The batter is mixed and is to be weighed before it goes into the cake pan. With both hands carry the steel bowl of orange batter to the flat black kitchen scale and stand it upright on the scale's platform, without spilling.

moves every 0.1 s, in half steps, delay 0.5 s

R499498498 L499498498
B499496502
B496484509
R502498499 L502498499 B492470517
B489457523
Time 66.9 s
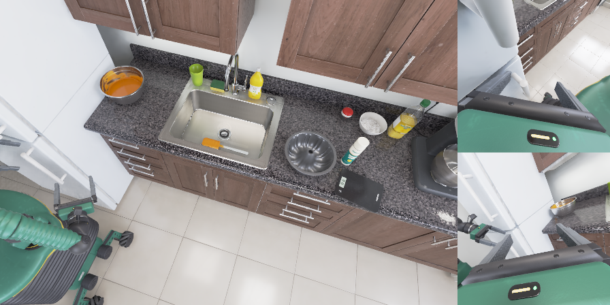C561 R349745354462507592591521536110e324682300 L267762391560575527526514404110e161695333

B487449528
B487445530
B487448529
B489455526
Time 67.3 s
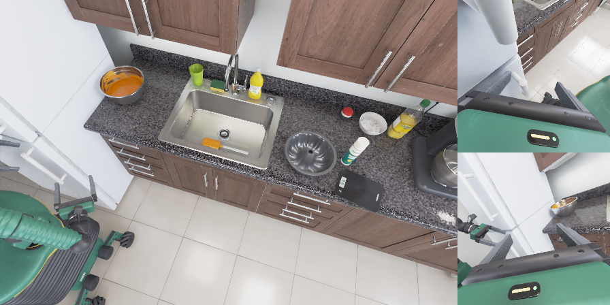C561 R350744354460508591590520538110e326682299 L268762390561575528528513405110e163695330

B491466520
B494479512
B498492505
B502494504
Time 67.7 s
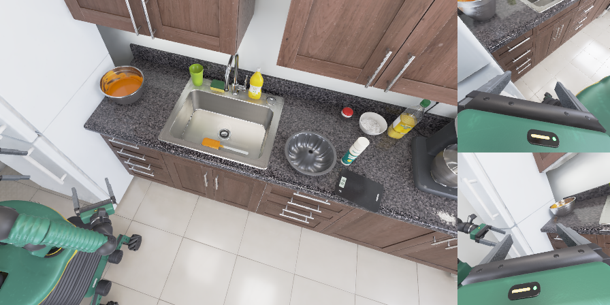C561 R369745350452507588587521546110e347682294 L284762378557575533536514408110e181694313

B505488508
B508477514
B511468519
B514460524
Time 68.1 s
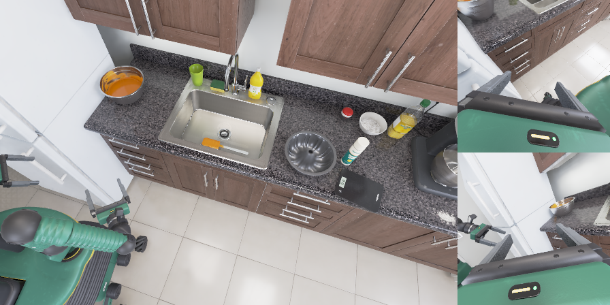C561 R379745349448506585584521550110e360682293 L293762373555575536541514410110e194695300

B516454528
B518449532
B520445535
B522442538
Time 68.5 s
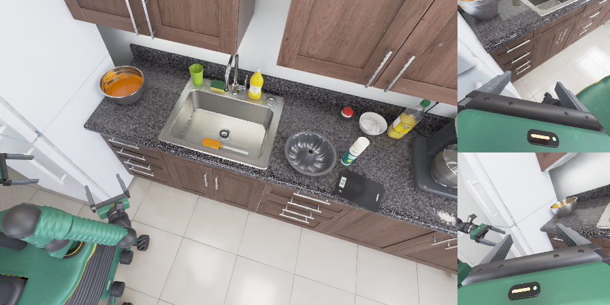C561 R380744354445507583583520553110e366682296 L293762375555574538544513411110e199695299

B523439540
B523437541
B523436540
B523437540
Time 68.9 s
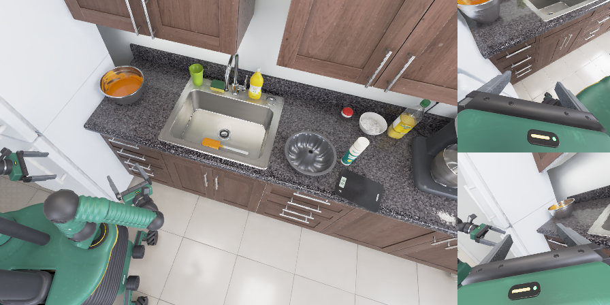C561 R398745368438507578577521560110e387682307 L310762381550575543552514415110e220694296

B523439539
B521443537
B519447534
B517452530
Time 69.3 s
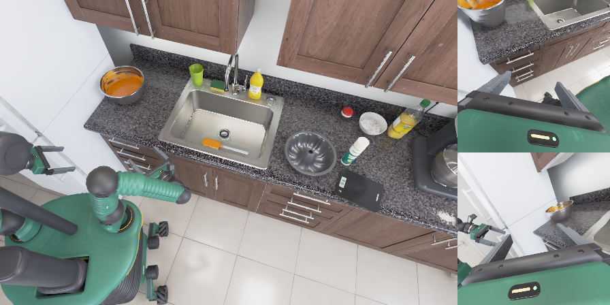C561 R416745388429507570569521569110e411682326 L326762390545575549562513422110e247694295

B515458526
B512465522
B510473518
B507481512
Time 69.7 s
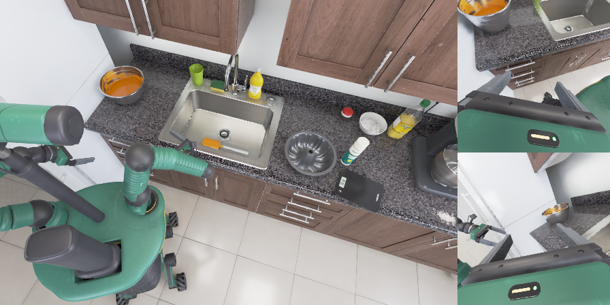C561 R433745412420507560560521578110e438682352 L344762402538575554571514431110e281695298

B503490506
hold
hold
hold
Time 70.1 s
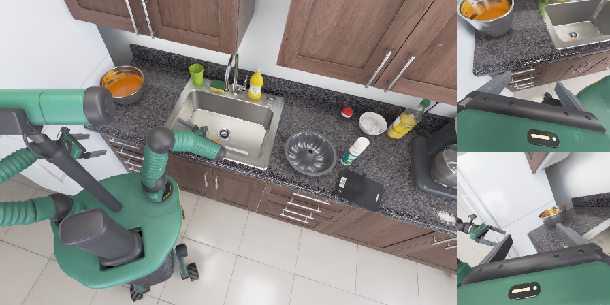C561 R440745425416507554554521581110e447682364 L352762409534575556576514436110e294695300

hold
hold
hold
hold
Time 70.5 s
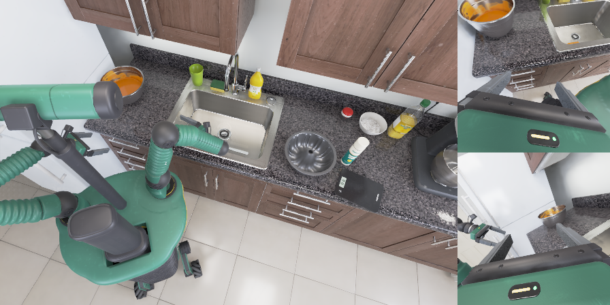C561 R441745428415507553553521582110e451682369 L353762411533575557577514437110e299695301

hold
hold
hold
R499490498e500494500 L499490498e500492500
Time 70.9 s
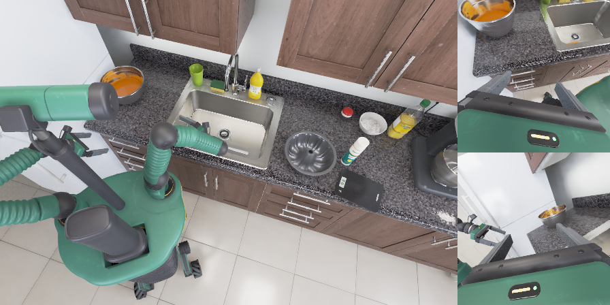C561 R441745428416507553553521582110e451682369 L353762411534575557577513437110e299695302

R499478498e500480500 L499478498e500480500
R499464498e500466500 L499464498e500466500
R499450498e496458500 L499452498e500460500
R499444498e492454498 L500444500e499458498
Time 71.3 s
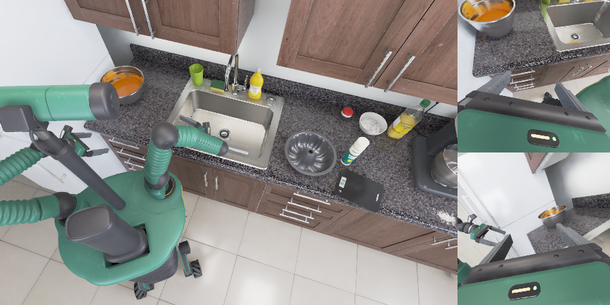C561 R441745428415507553553521582110e452682369 L353762411534575557577514437110e299694302

R499450498e497456499 L499450498e500458500
R499454498e500458500 L499454498e500458500
R500458500e503460501 L499458498e500458500
R500458500e503460501 L500458500e500458500
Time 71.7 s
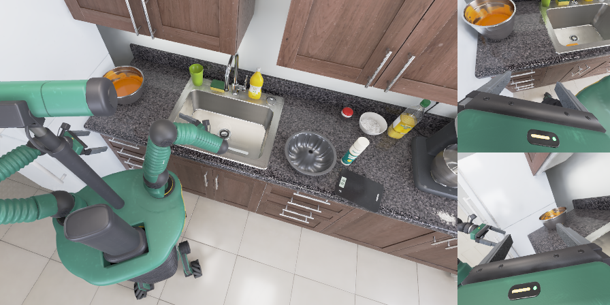C561 R441739428416507553553521582110e451678369 L353756411534575557577514437110e299691302

R499456498e500458500 L497456499e500458500
R499456498e500458500 L497456499e500458500
R499460498e503460501 L499460498e501458502
R499470498e511462503 L499472498e502456503
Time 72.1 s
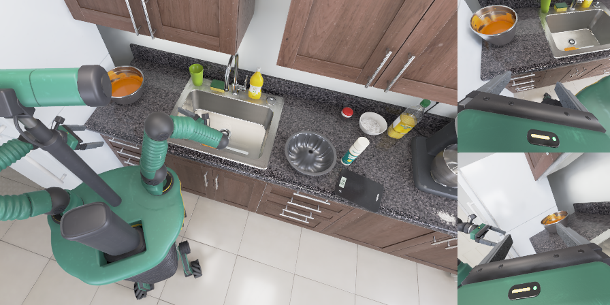C561 R441729428416507553553521582110e450668369 L353746411534575557577514437110e299682301

R499484498e510478501 L500486500e501472502
hold
hold
hold
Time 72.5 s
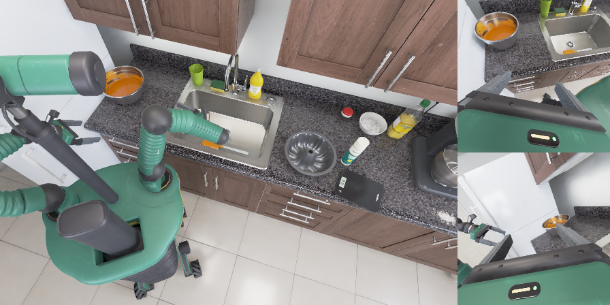C561 R441720428416507553553521582110e450659369 L353737411534575557577514437110e299673301

hold
R486502520497502499460 L496498516501494497460
R473510541495504496460 L493502536501486495460
R460518563491504493460 L491508559504478491460
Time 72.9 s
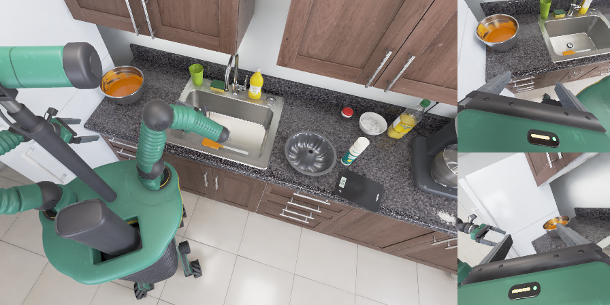C561 R441717428415507553553521582110e452654369 L353735411534575557577514437110e299667302

R452522579489506493472 L487508573506474490468
R447524587489508493500 L484508579506472490500
R446526585489508493500 L486508578505472488500
R447526584489510493500 L486510578506470487500
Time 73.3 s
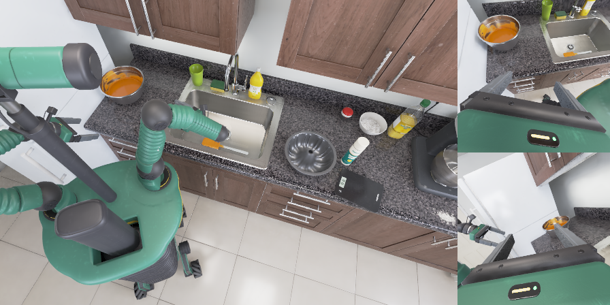C561 R439718430416508554554522581093e451654369 L353734413533574558579513440097e300666303

R447526584489510490500 L486510578507470489500
R447526584489508490500 L486510578506470490500
R449524579489508493500 L485510574505472488500
R461518560491508493500 L487508556504478491500
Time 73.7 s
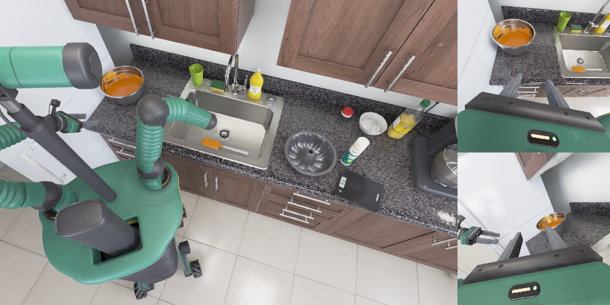C561 R429723447418516556558525578058e448654373 L350737429526571566589508456058e310658314

R474510539495506496500 L489504537504486495500
R479506528497504495500 L492502526505488497500
R482506525497504495500 L493500523504488495500
R481508527496504498500e510506513 L494502525502490496500e510502529
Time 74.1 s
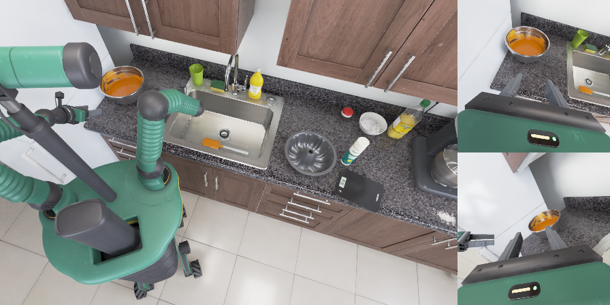C561 R418730466422526558563528573058e447654378 L348740446518567572597500476058e321652329

R481508530496504498500e513506513 L493502527502490496500e507504528
R479508531496504498500 L493502527502488496500e510504529
R478508529496504498500 L492502526502488496500e507504528
R478508527495504496500 L491502524502488496500
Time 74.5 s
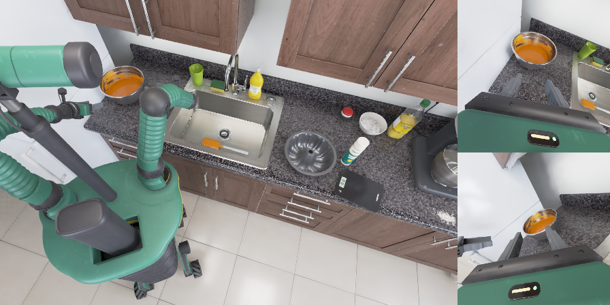C561 R412733476426531559567528569058e448656383 L346742455512564576599496488058e328652340

R479508528 L491504524501488495500
R472512540495504496500 L490506534503486494500
R461520560491506493500 L486512552504478491500
R451528575489506493500 L481518567504472491500
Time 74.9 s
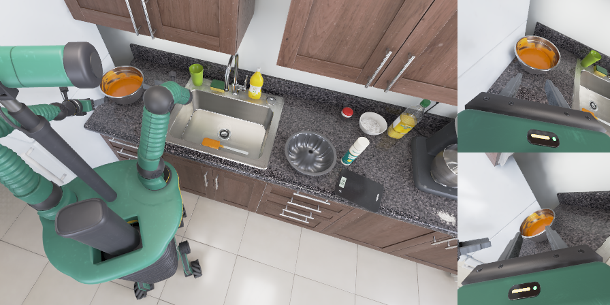C561 R409735482427534560568530567058e450657386 L345743461508563577600493495058e329653345

R448532581489508493500 L480520572504472491500
R448532581490508492500 L481520571505472488500
R449532579490508492500 L480520569505470488500
R450534576490508492500 L478522566507470489500
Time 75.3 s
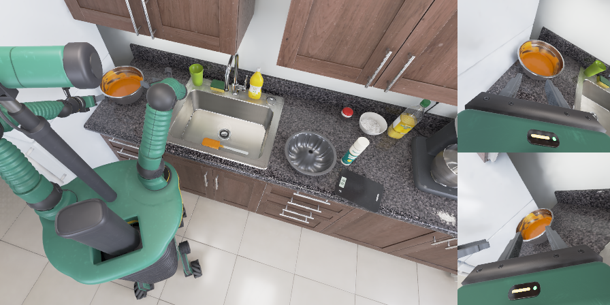C561 R403739491430538560571530564058e451659391 L343744468503561579599489505058e329654352

R451538575489508490500 L477526564507472489500
R455538570490508492500 L479528559506474490500
R463534556491508493500 L482526545504478491500
R474528539494506494500 L485522530505482492500
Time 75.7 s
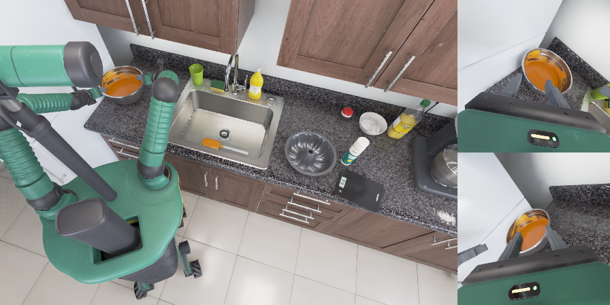C561 R391747511435548559576532557058e450668408 L339750486490560579594480528058e329662371

R484520524498504497500 L489514516504488495500
R493510511499504498500 L492506507502494496500
hold
R498498497
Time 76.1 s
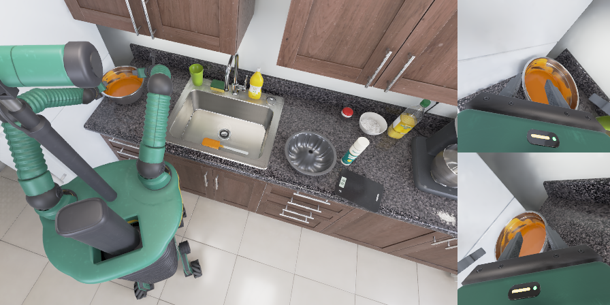C561 R383755525440555558579532552058e443675419 L335756498480559578586473543058e329670382

L498496497
hold
hold
hold
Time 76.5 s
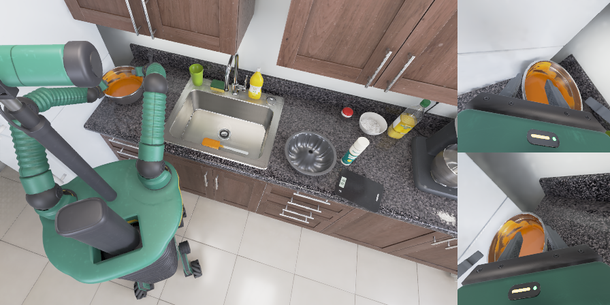C561 R380760530443558558582531548058e436680424 L333760502476558578582469549058e329675388

R499492494 L498494497
hold
L499494494
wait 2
R490518511500498500490 L492520510500498500490
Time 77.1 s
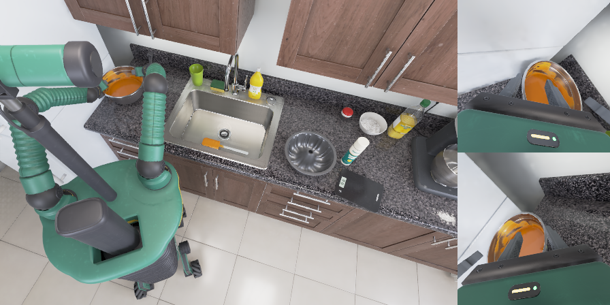C561 R380760530443558559582531548058e436680425 L333760502476558578582469548058e329675388

R480540526 L483542522502496499500
R472560540502496499500 L476562535502496499500
R471566545 L472566540501496502500
R471566533499496498500 L475558533
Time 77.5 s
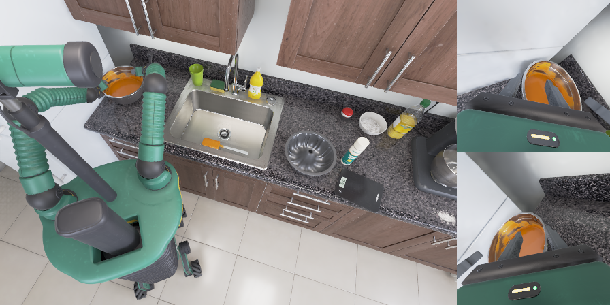C561 R380760530443558559582531548058e436680424 L333759502476558578582469548058e329675387

R478546529500498500500 L480544526500498500500
R482526517 L486526515502498499500
R491514508 L491514508
R497504502 L495506503
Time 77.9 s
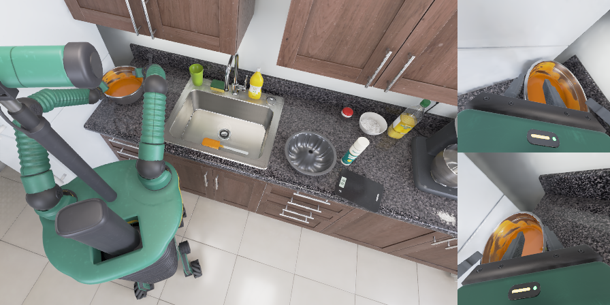C561 R377766535442557558581531550048e434688430 L330768506474558577581469550048e328682393

hold
hold
L500496496
R500496496500500500460 L500496496500500500460
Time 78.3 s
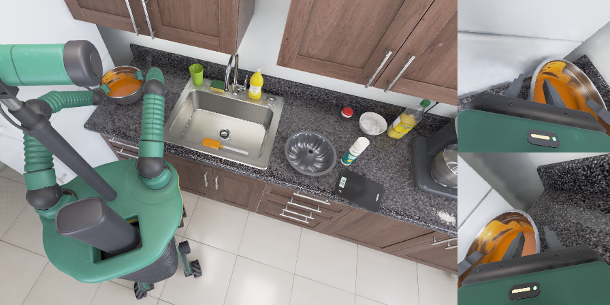C561 R372779542441558556580531552048e429701437 L326778513473558577580469552048e327692400

R498496497500500500460 L500496496500500500460
R498496497500500500460 L498496497500500500460
R500496496500500500466 L498496497500500500467
hold
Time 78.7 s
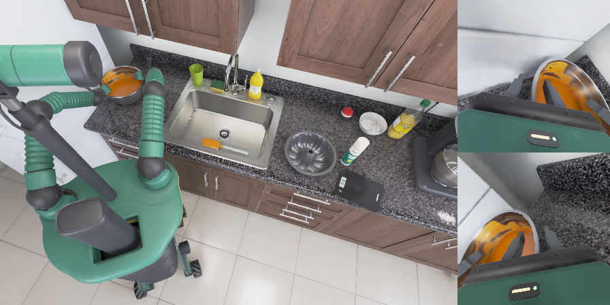C561 R372780543441558556580531551048e429702437 L326780514473558577580469552048e327693400

R497494495502498499500
R496492493
R496482493 L498486497
R494468490 L500472496
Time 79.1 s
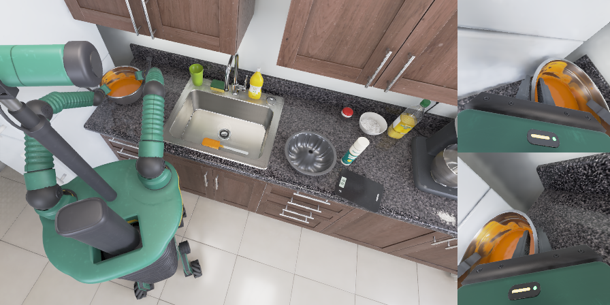C561 R372780543441558556580531551017e428702437 L326779514473558577580469552016e327693400

R494442485 L501446490
R495420473 L501424478
R498408453 L503410461501500502500
R498406437504500500500 L501408446501502502500
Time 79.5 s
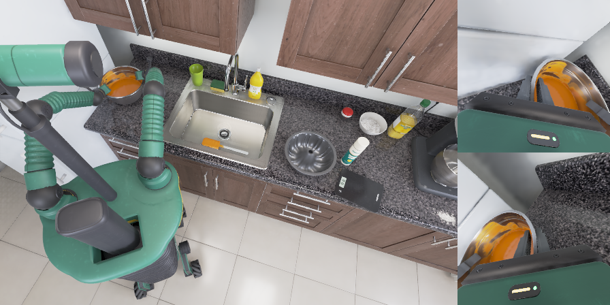C561 R372780543442558556580532550016e428702437 L326779514473558577580468552016e327693400

R501412418504504500500 L500416437501506502500
R504424407503510498500 L499428431501512502500
R505440402502512499500 L498442429499514503500
R505454402502510499500 L501452430499512503500
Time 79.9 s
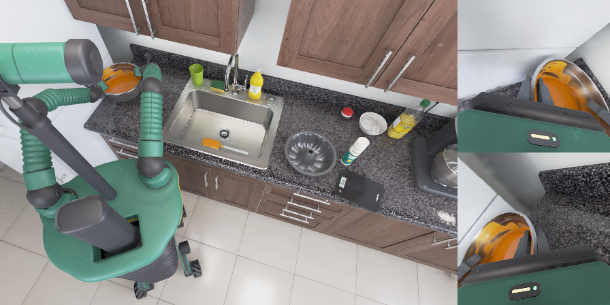C561 R372770541442559556581532550016e428695434 L326770512474558577580468551016e326687397

R505470409501508497500e525454444 L502464436499510503500
R503480422501506497500e473452442 L504474447499508503500
R501480430501506497500 L501480455500508504500
R495478433502504496500 L497480455502506503500
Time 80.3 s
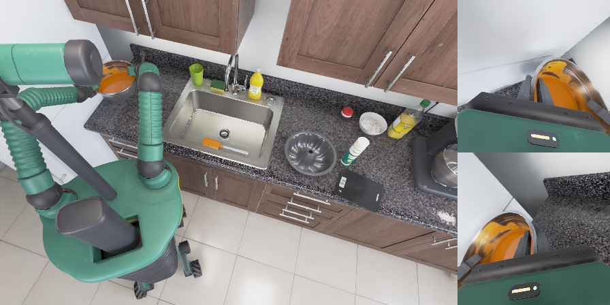C561 R373755525446558561584531544016e433676421 L325756499479558579583468545016e324672383

R495480429502504496500 L497480451502506503500
R498482422502506496500 L501480446499508503500
R501484430501506497500 L502484452499506503500
R499484447 L502488464500504504500
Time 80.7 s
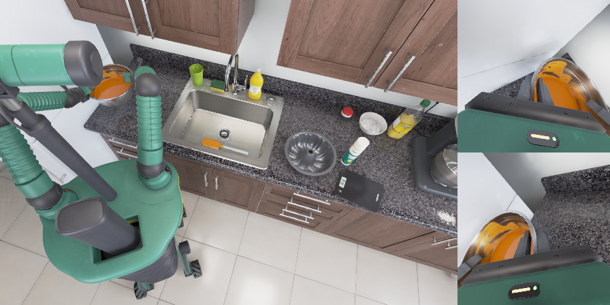C561 R375750509451558565587532537016e436665408 L325750487486558580587468538016e322663371

R496488470503500498500 L502490480
L500494493
hold
hold
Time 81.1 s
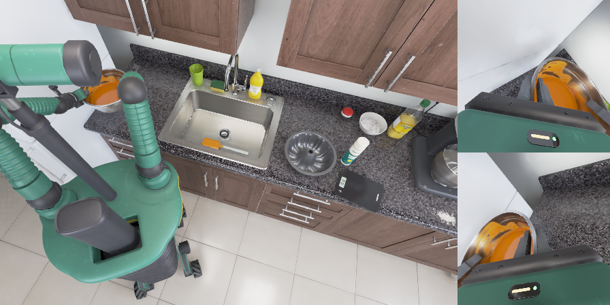C561 R376748496456558568590532531016e428657394 L324748477492558581589468532016e320659362

hold
B499498500
R495486491502496496500 B497496499
L504490495 B494492498
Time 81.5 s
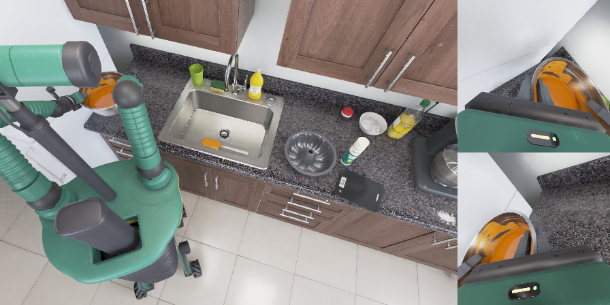C561 R376748491457558569590532529016e426655389 L324748474494558581590468530016e320658358

R499488491 B491489496
B488485495
B485482495
B483479494
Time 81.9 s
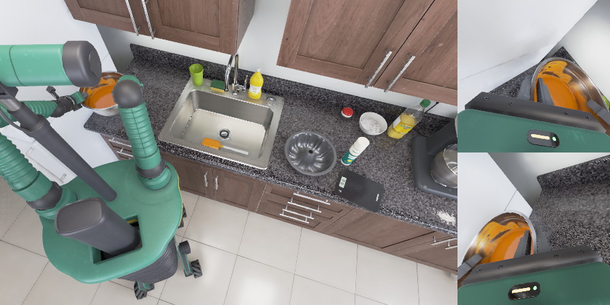C561 R376748491457558569590532529016e426655389 L325748474494558581590468530016e320658358

B481476492
B478472492
B475469491
B473467490
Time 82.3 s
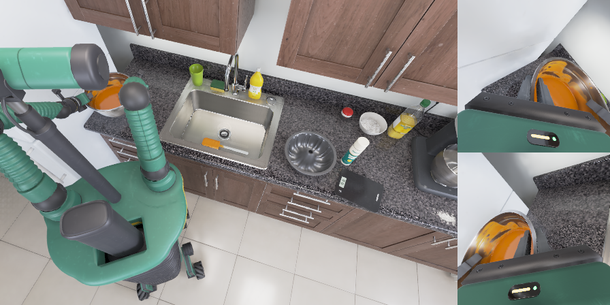C561 R384748489458558569590532528016e433655386 L333748472495558582590468529016e326657357

B471464489
B468461488
B466459488
B465457487
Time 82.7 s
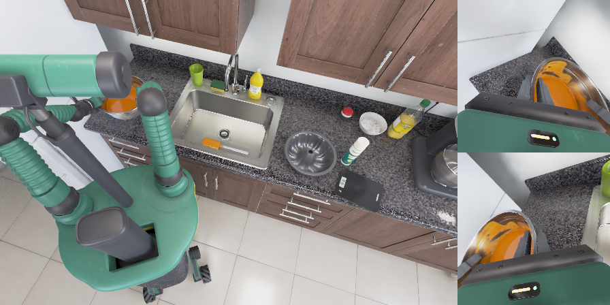C561 R405748483459559570591532526016e451655379 L352748468497558582591468526016e344657352

B463454486
B461452485
B459450485
B458449485
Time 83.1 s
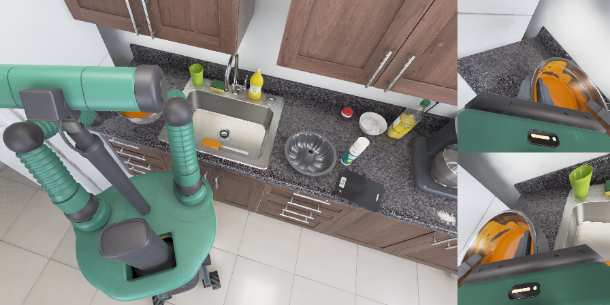C561 R431748475462559571592532523015e474655369 L378748461500557582592468523016e365658346

B457448484
B456446484
B455445483
B454444483
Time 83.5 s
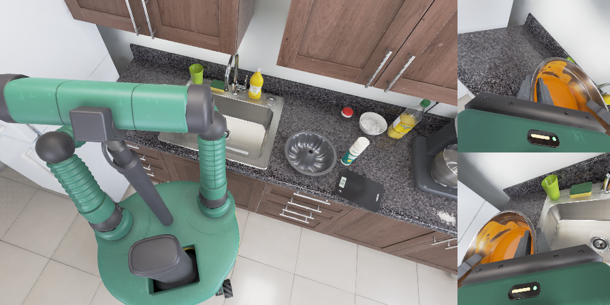C561 R458748465465559573593532519015e494655359 L405748453503557582593468519016e384658340

B454444483
B454443483
B453443483
B453443483
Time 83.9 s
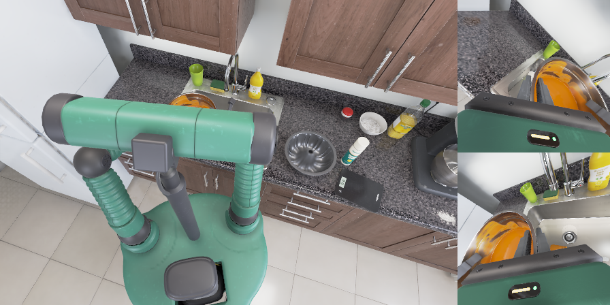C561 R493748450468559575594532515015e523655343 L440748441507557582594468515016e412658329

B453443483
B454444483
B454444483
B455445483
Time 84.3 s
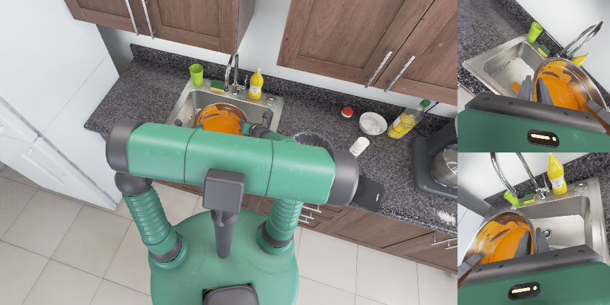C561 R530748433472559576594532510015e554655324 L476748427511557581594468510016e442658317

B456446483
B457447484
B457448484
B459450485
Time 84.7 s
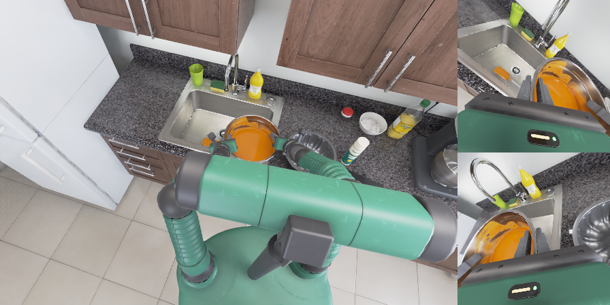C561 R566748413476559577594533505015e583655304 L512748410516557580595468504016e472658302

B461452486
B462454486
B463456486
B466458487
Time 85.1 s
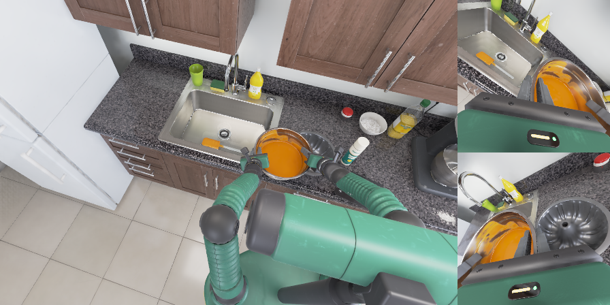C561 R599748393480559579595533500015e611655283 L544748393520557580595468500016e500658287

B468460488
B470463489
B472466490
B475469491
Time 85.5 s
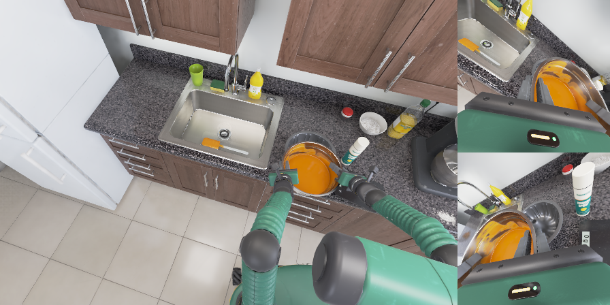C561 R627748373484559579594533496015e635655262 L573748376523557579595468495016e523658271

B477471491
B479474492
B482478493
B485481494
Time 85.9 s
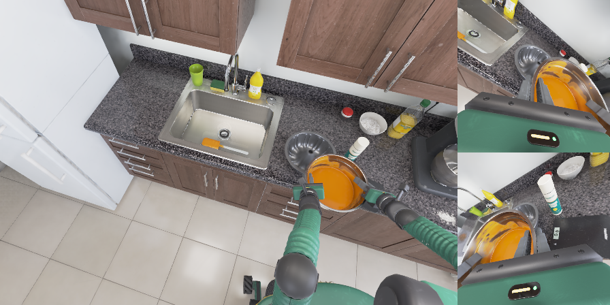C561 R652748355487559580594533492015e657655241 L597748359526557578594468491016e546658255

B488484495
B490488497
B493492498
B496495498
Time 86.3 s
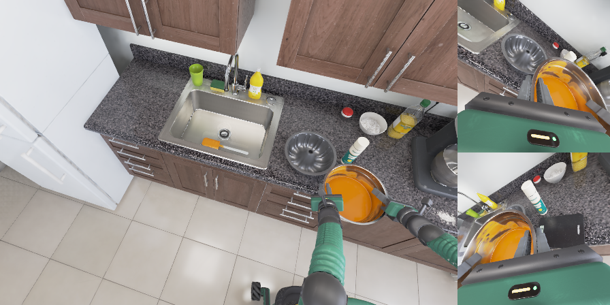C561 R665748344489559580594533490015e666655232 L610748350528557577594468489016e556658248

hold
hold
hold
hold
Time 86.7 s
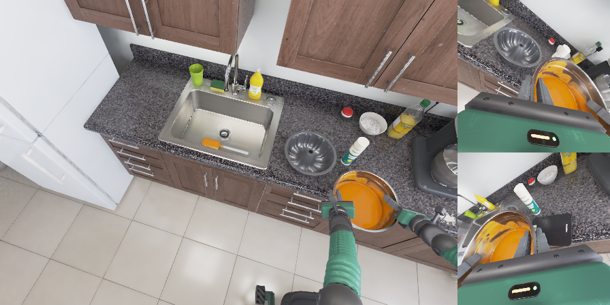C561 R673748338490559580594533488015e673655225 L619748344529557577594468488016e563658243

hold
hold
R503486505 L511492503
R515486517 L522492517
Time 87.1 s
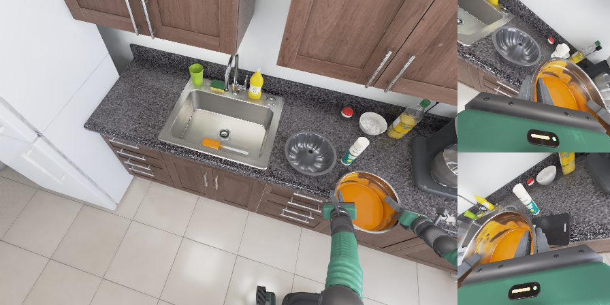C561 R673748337490559580594532488015e675655223 L619748344529557576594468488016e565658242

R528486532 L537492532
R540486544 L549494543
R550488554 L561494552
R557488557 L566494557
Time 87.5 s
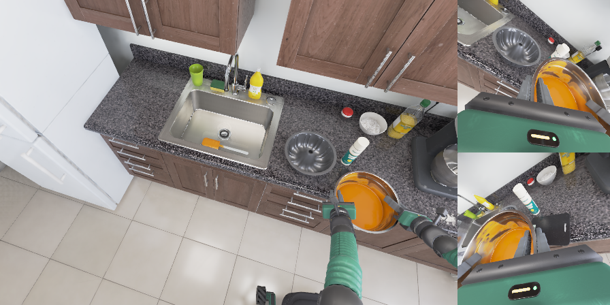C561 R674748338490559580594532488015e675656224 L620748344529557577594468488016e565658242

R556490555 L565496555501496502500
R553488555 L563498551
R550496554 L560506551
R551506556 L560518551e566554545
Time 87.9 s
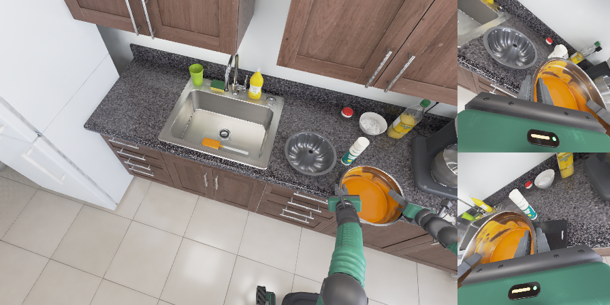C561 R682748346490559580594532488015e681658228 L627748352529557576594468488016e569660248

R541526550 L550538545e560562546
R528550537 L536560534
R514562520e575574525 L522568517
R501558506 L510564501
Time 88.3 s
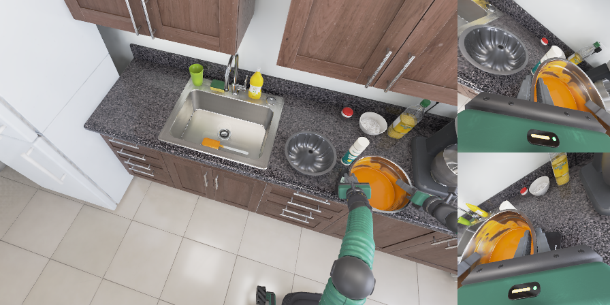C561 R695750358490559580594532488015e696666235 L641749365530557576594468487016e579668257

R494542497 L501550490
R489528493 L497538488
R488514495 L496524489
R489504497 L497514490
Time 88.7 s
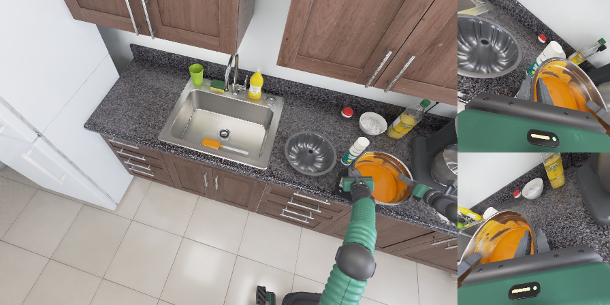C561 R705761369490559580594532488015e700676246 L651761376530557576594467487016e589680267

R487496498 L495508491
R489492497 L495504491
hold
hold
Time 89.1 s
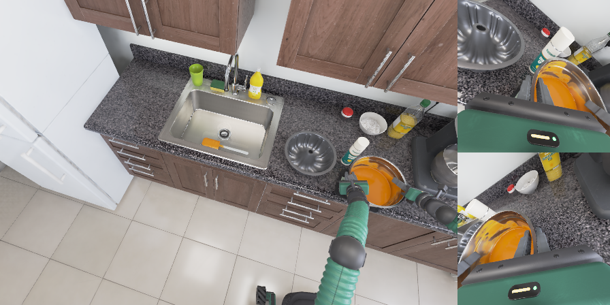C561 R707773369490559580594532488015e717692246 L653772376531557577594467487016e588688274

hold
R492496502504498495540 L500502496500494504540
R492496502505498497540 L500502496500494504540
R496498500503500498540 L496500498499496503533
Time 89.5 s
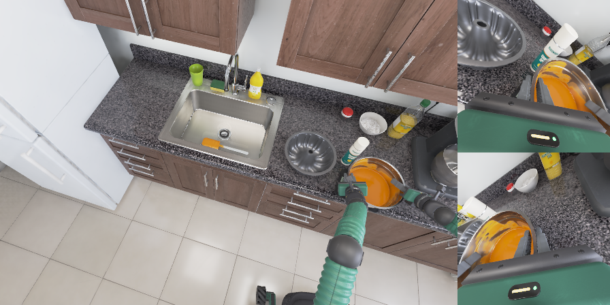C561 R706775369490559580594532488015e720695246 L652774376531557577594467487016e588690275

R500494500503500498527
R497494499
hold
R498492497 L496492493
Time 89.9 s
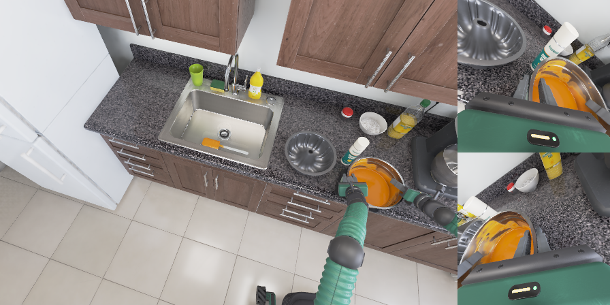C561 R705775369490559580594531489024e719695246 L653775376529557577594468488032e589690275

R497478483 L496478481
R493460465 L491460466
R490440443 L489440446
R486428429 L489428430
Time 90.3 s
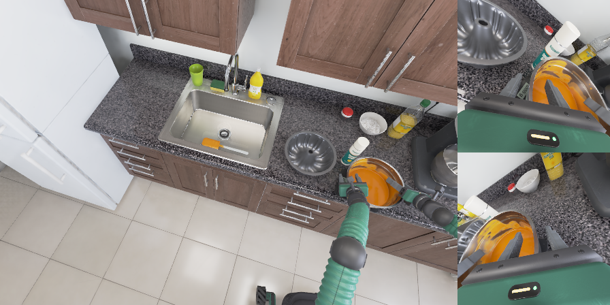C561 R705775369490558581594531489058e722699245 L653775376528558577594469489058e590690275

R486426420 L488426421
R486430418 L486430418
R486436418 L488436417
R487442419 L487442419
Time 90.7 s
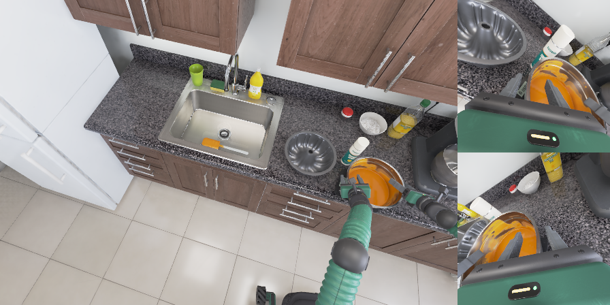C561 R705769365490558581595531489058e723696241 L652770371528558577594469489058e589686272

R487454431 L490454432
R489470451 L492468451
R492486475 L495484475
hold
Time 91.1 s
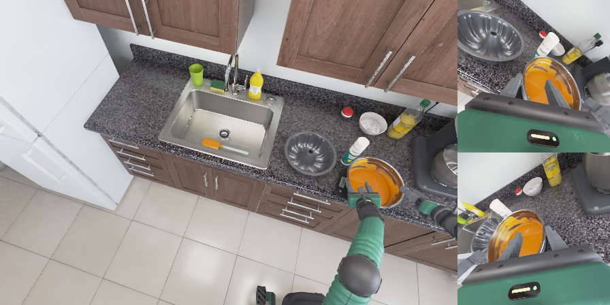C561 R703754348491557581595531489058e722681226 L650755355528557577594469489058e585671260

hold
hold
L498496497
hold
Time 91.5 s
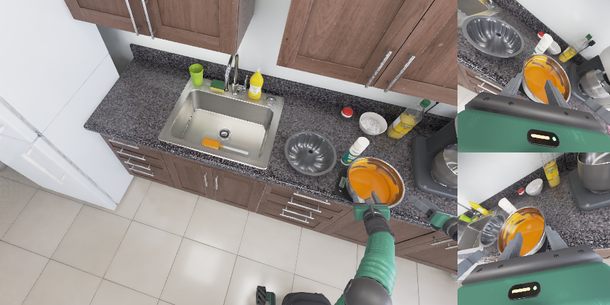C561 R701746336491557581595531489058e715669213 L648746342528557577594469489058e582661247

hold
hold
hold
hold
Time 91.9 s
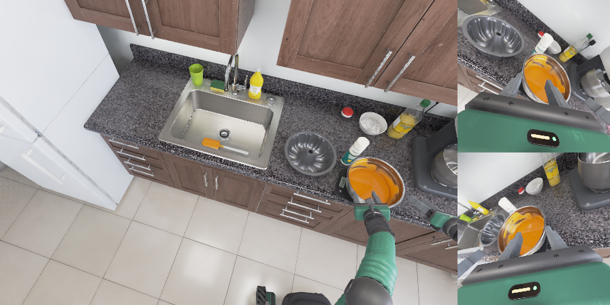C561 R701746336490558581595531489058e714668212 L648746342528558577594469489058e582661246

hold
hold
hold
hold
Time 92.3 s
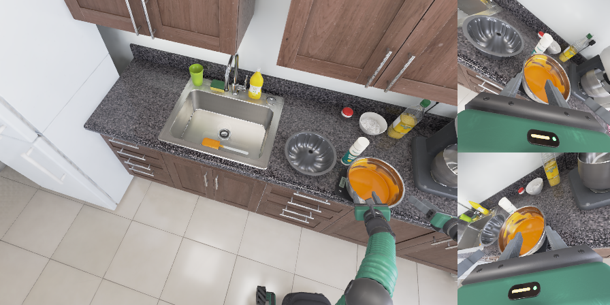C561 R701746336490558581595531489058e714668212 L648746342528558577594469489058e582661246

hold
hold
hold
hold
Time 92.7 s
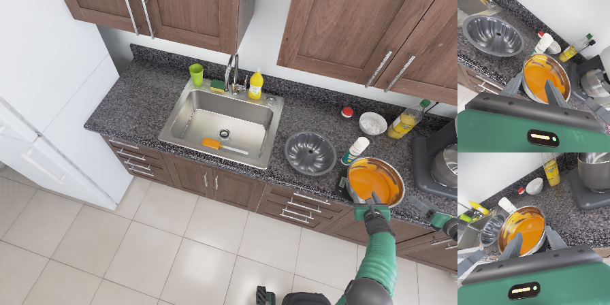C561 R701746336490558581595531489058e714668212 L648746342528558577594469489058e582661246

hold
hold
hold
hold
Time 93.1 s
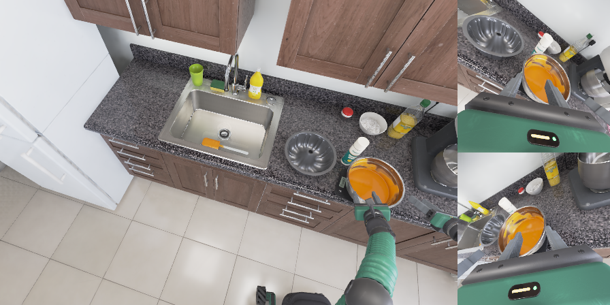C561 R701746336490558581595531489058e714668212 L648746342528558577594469489058e582661246

done
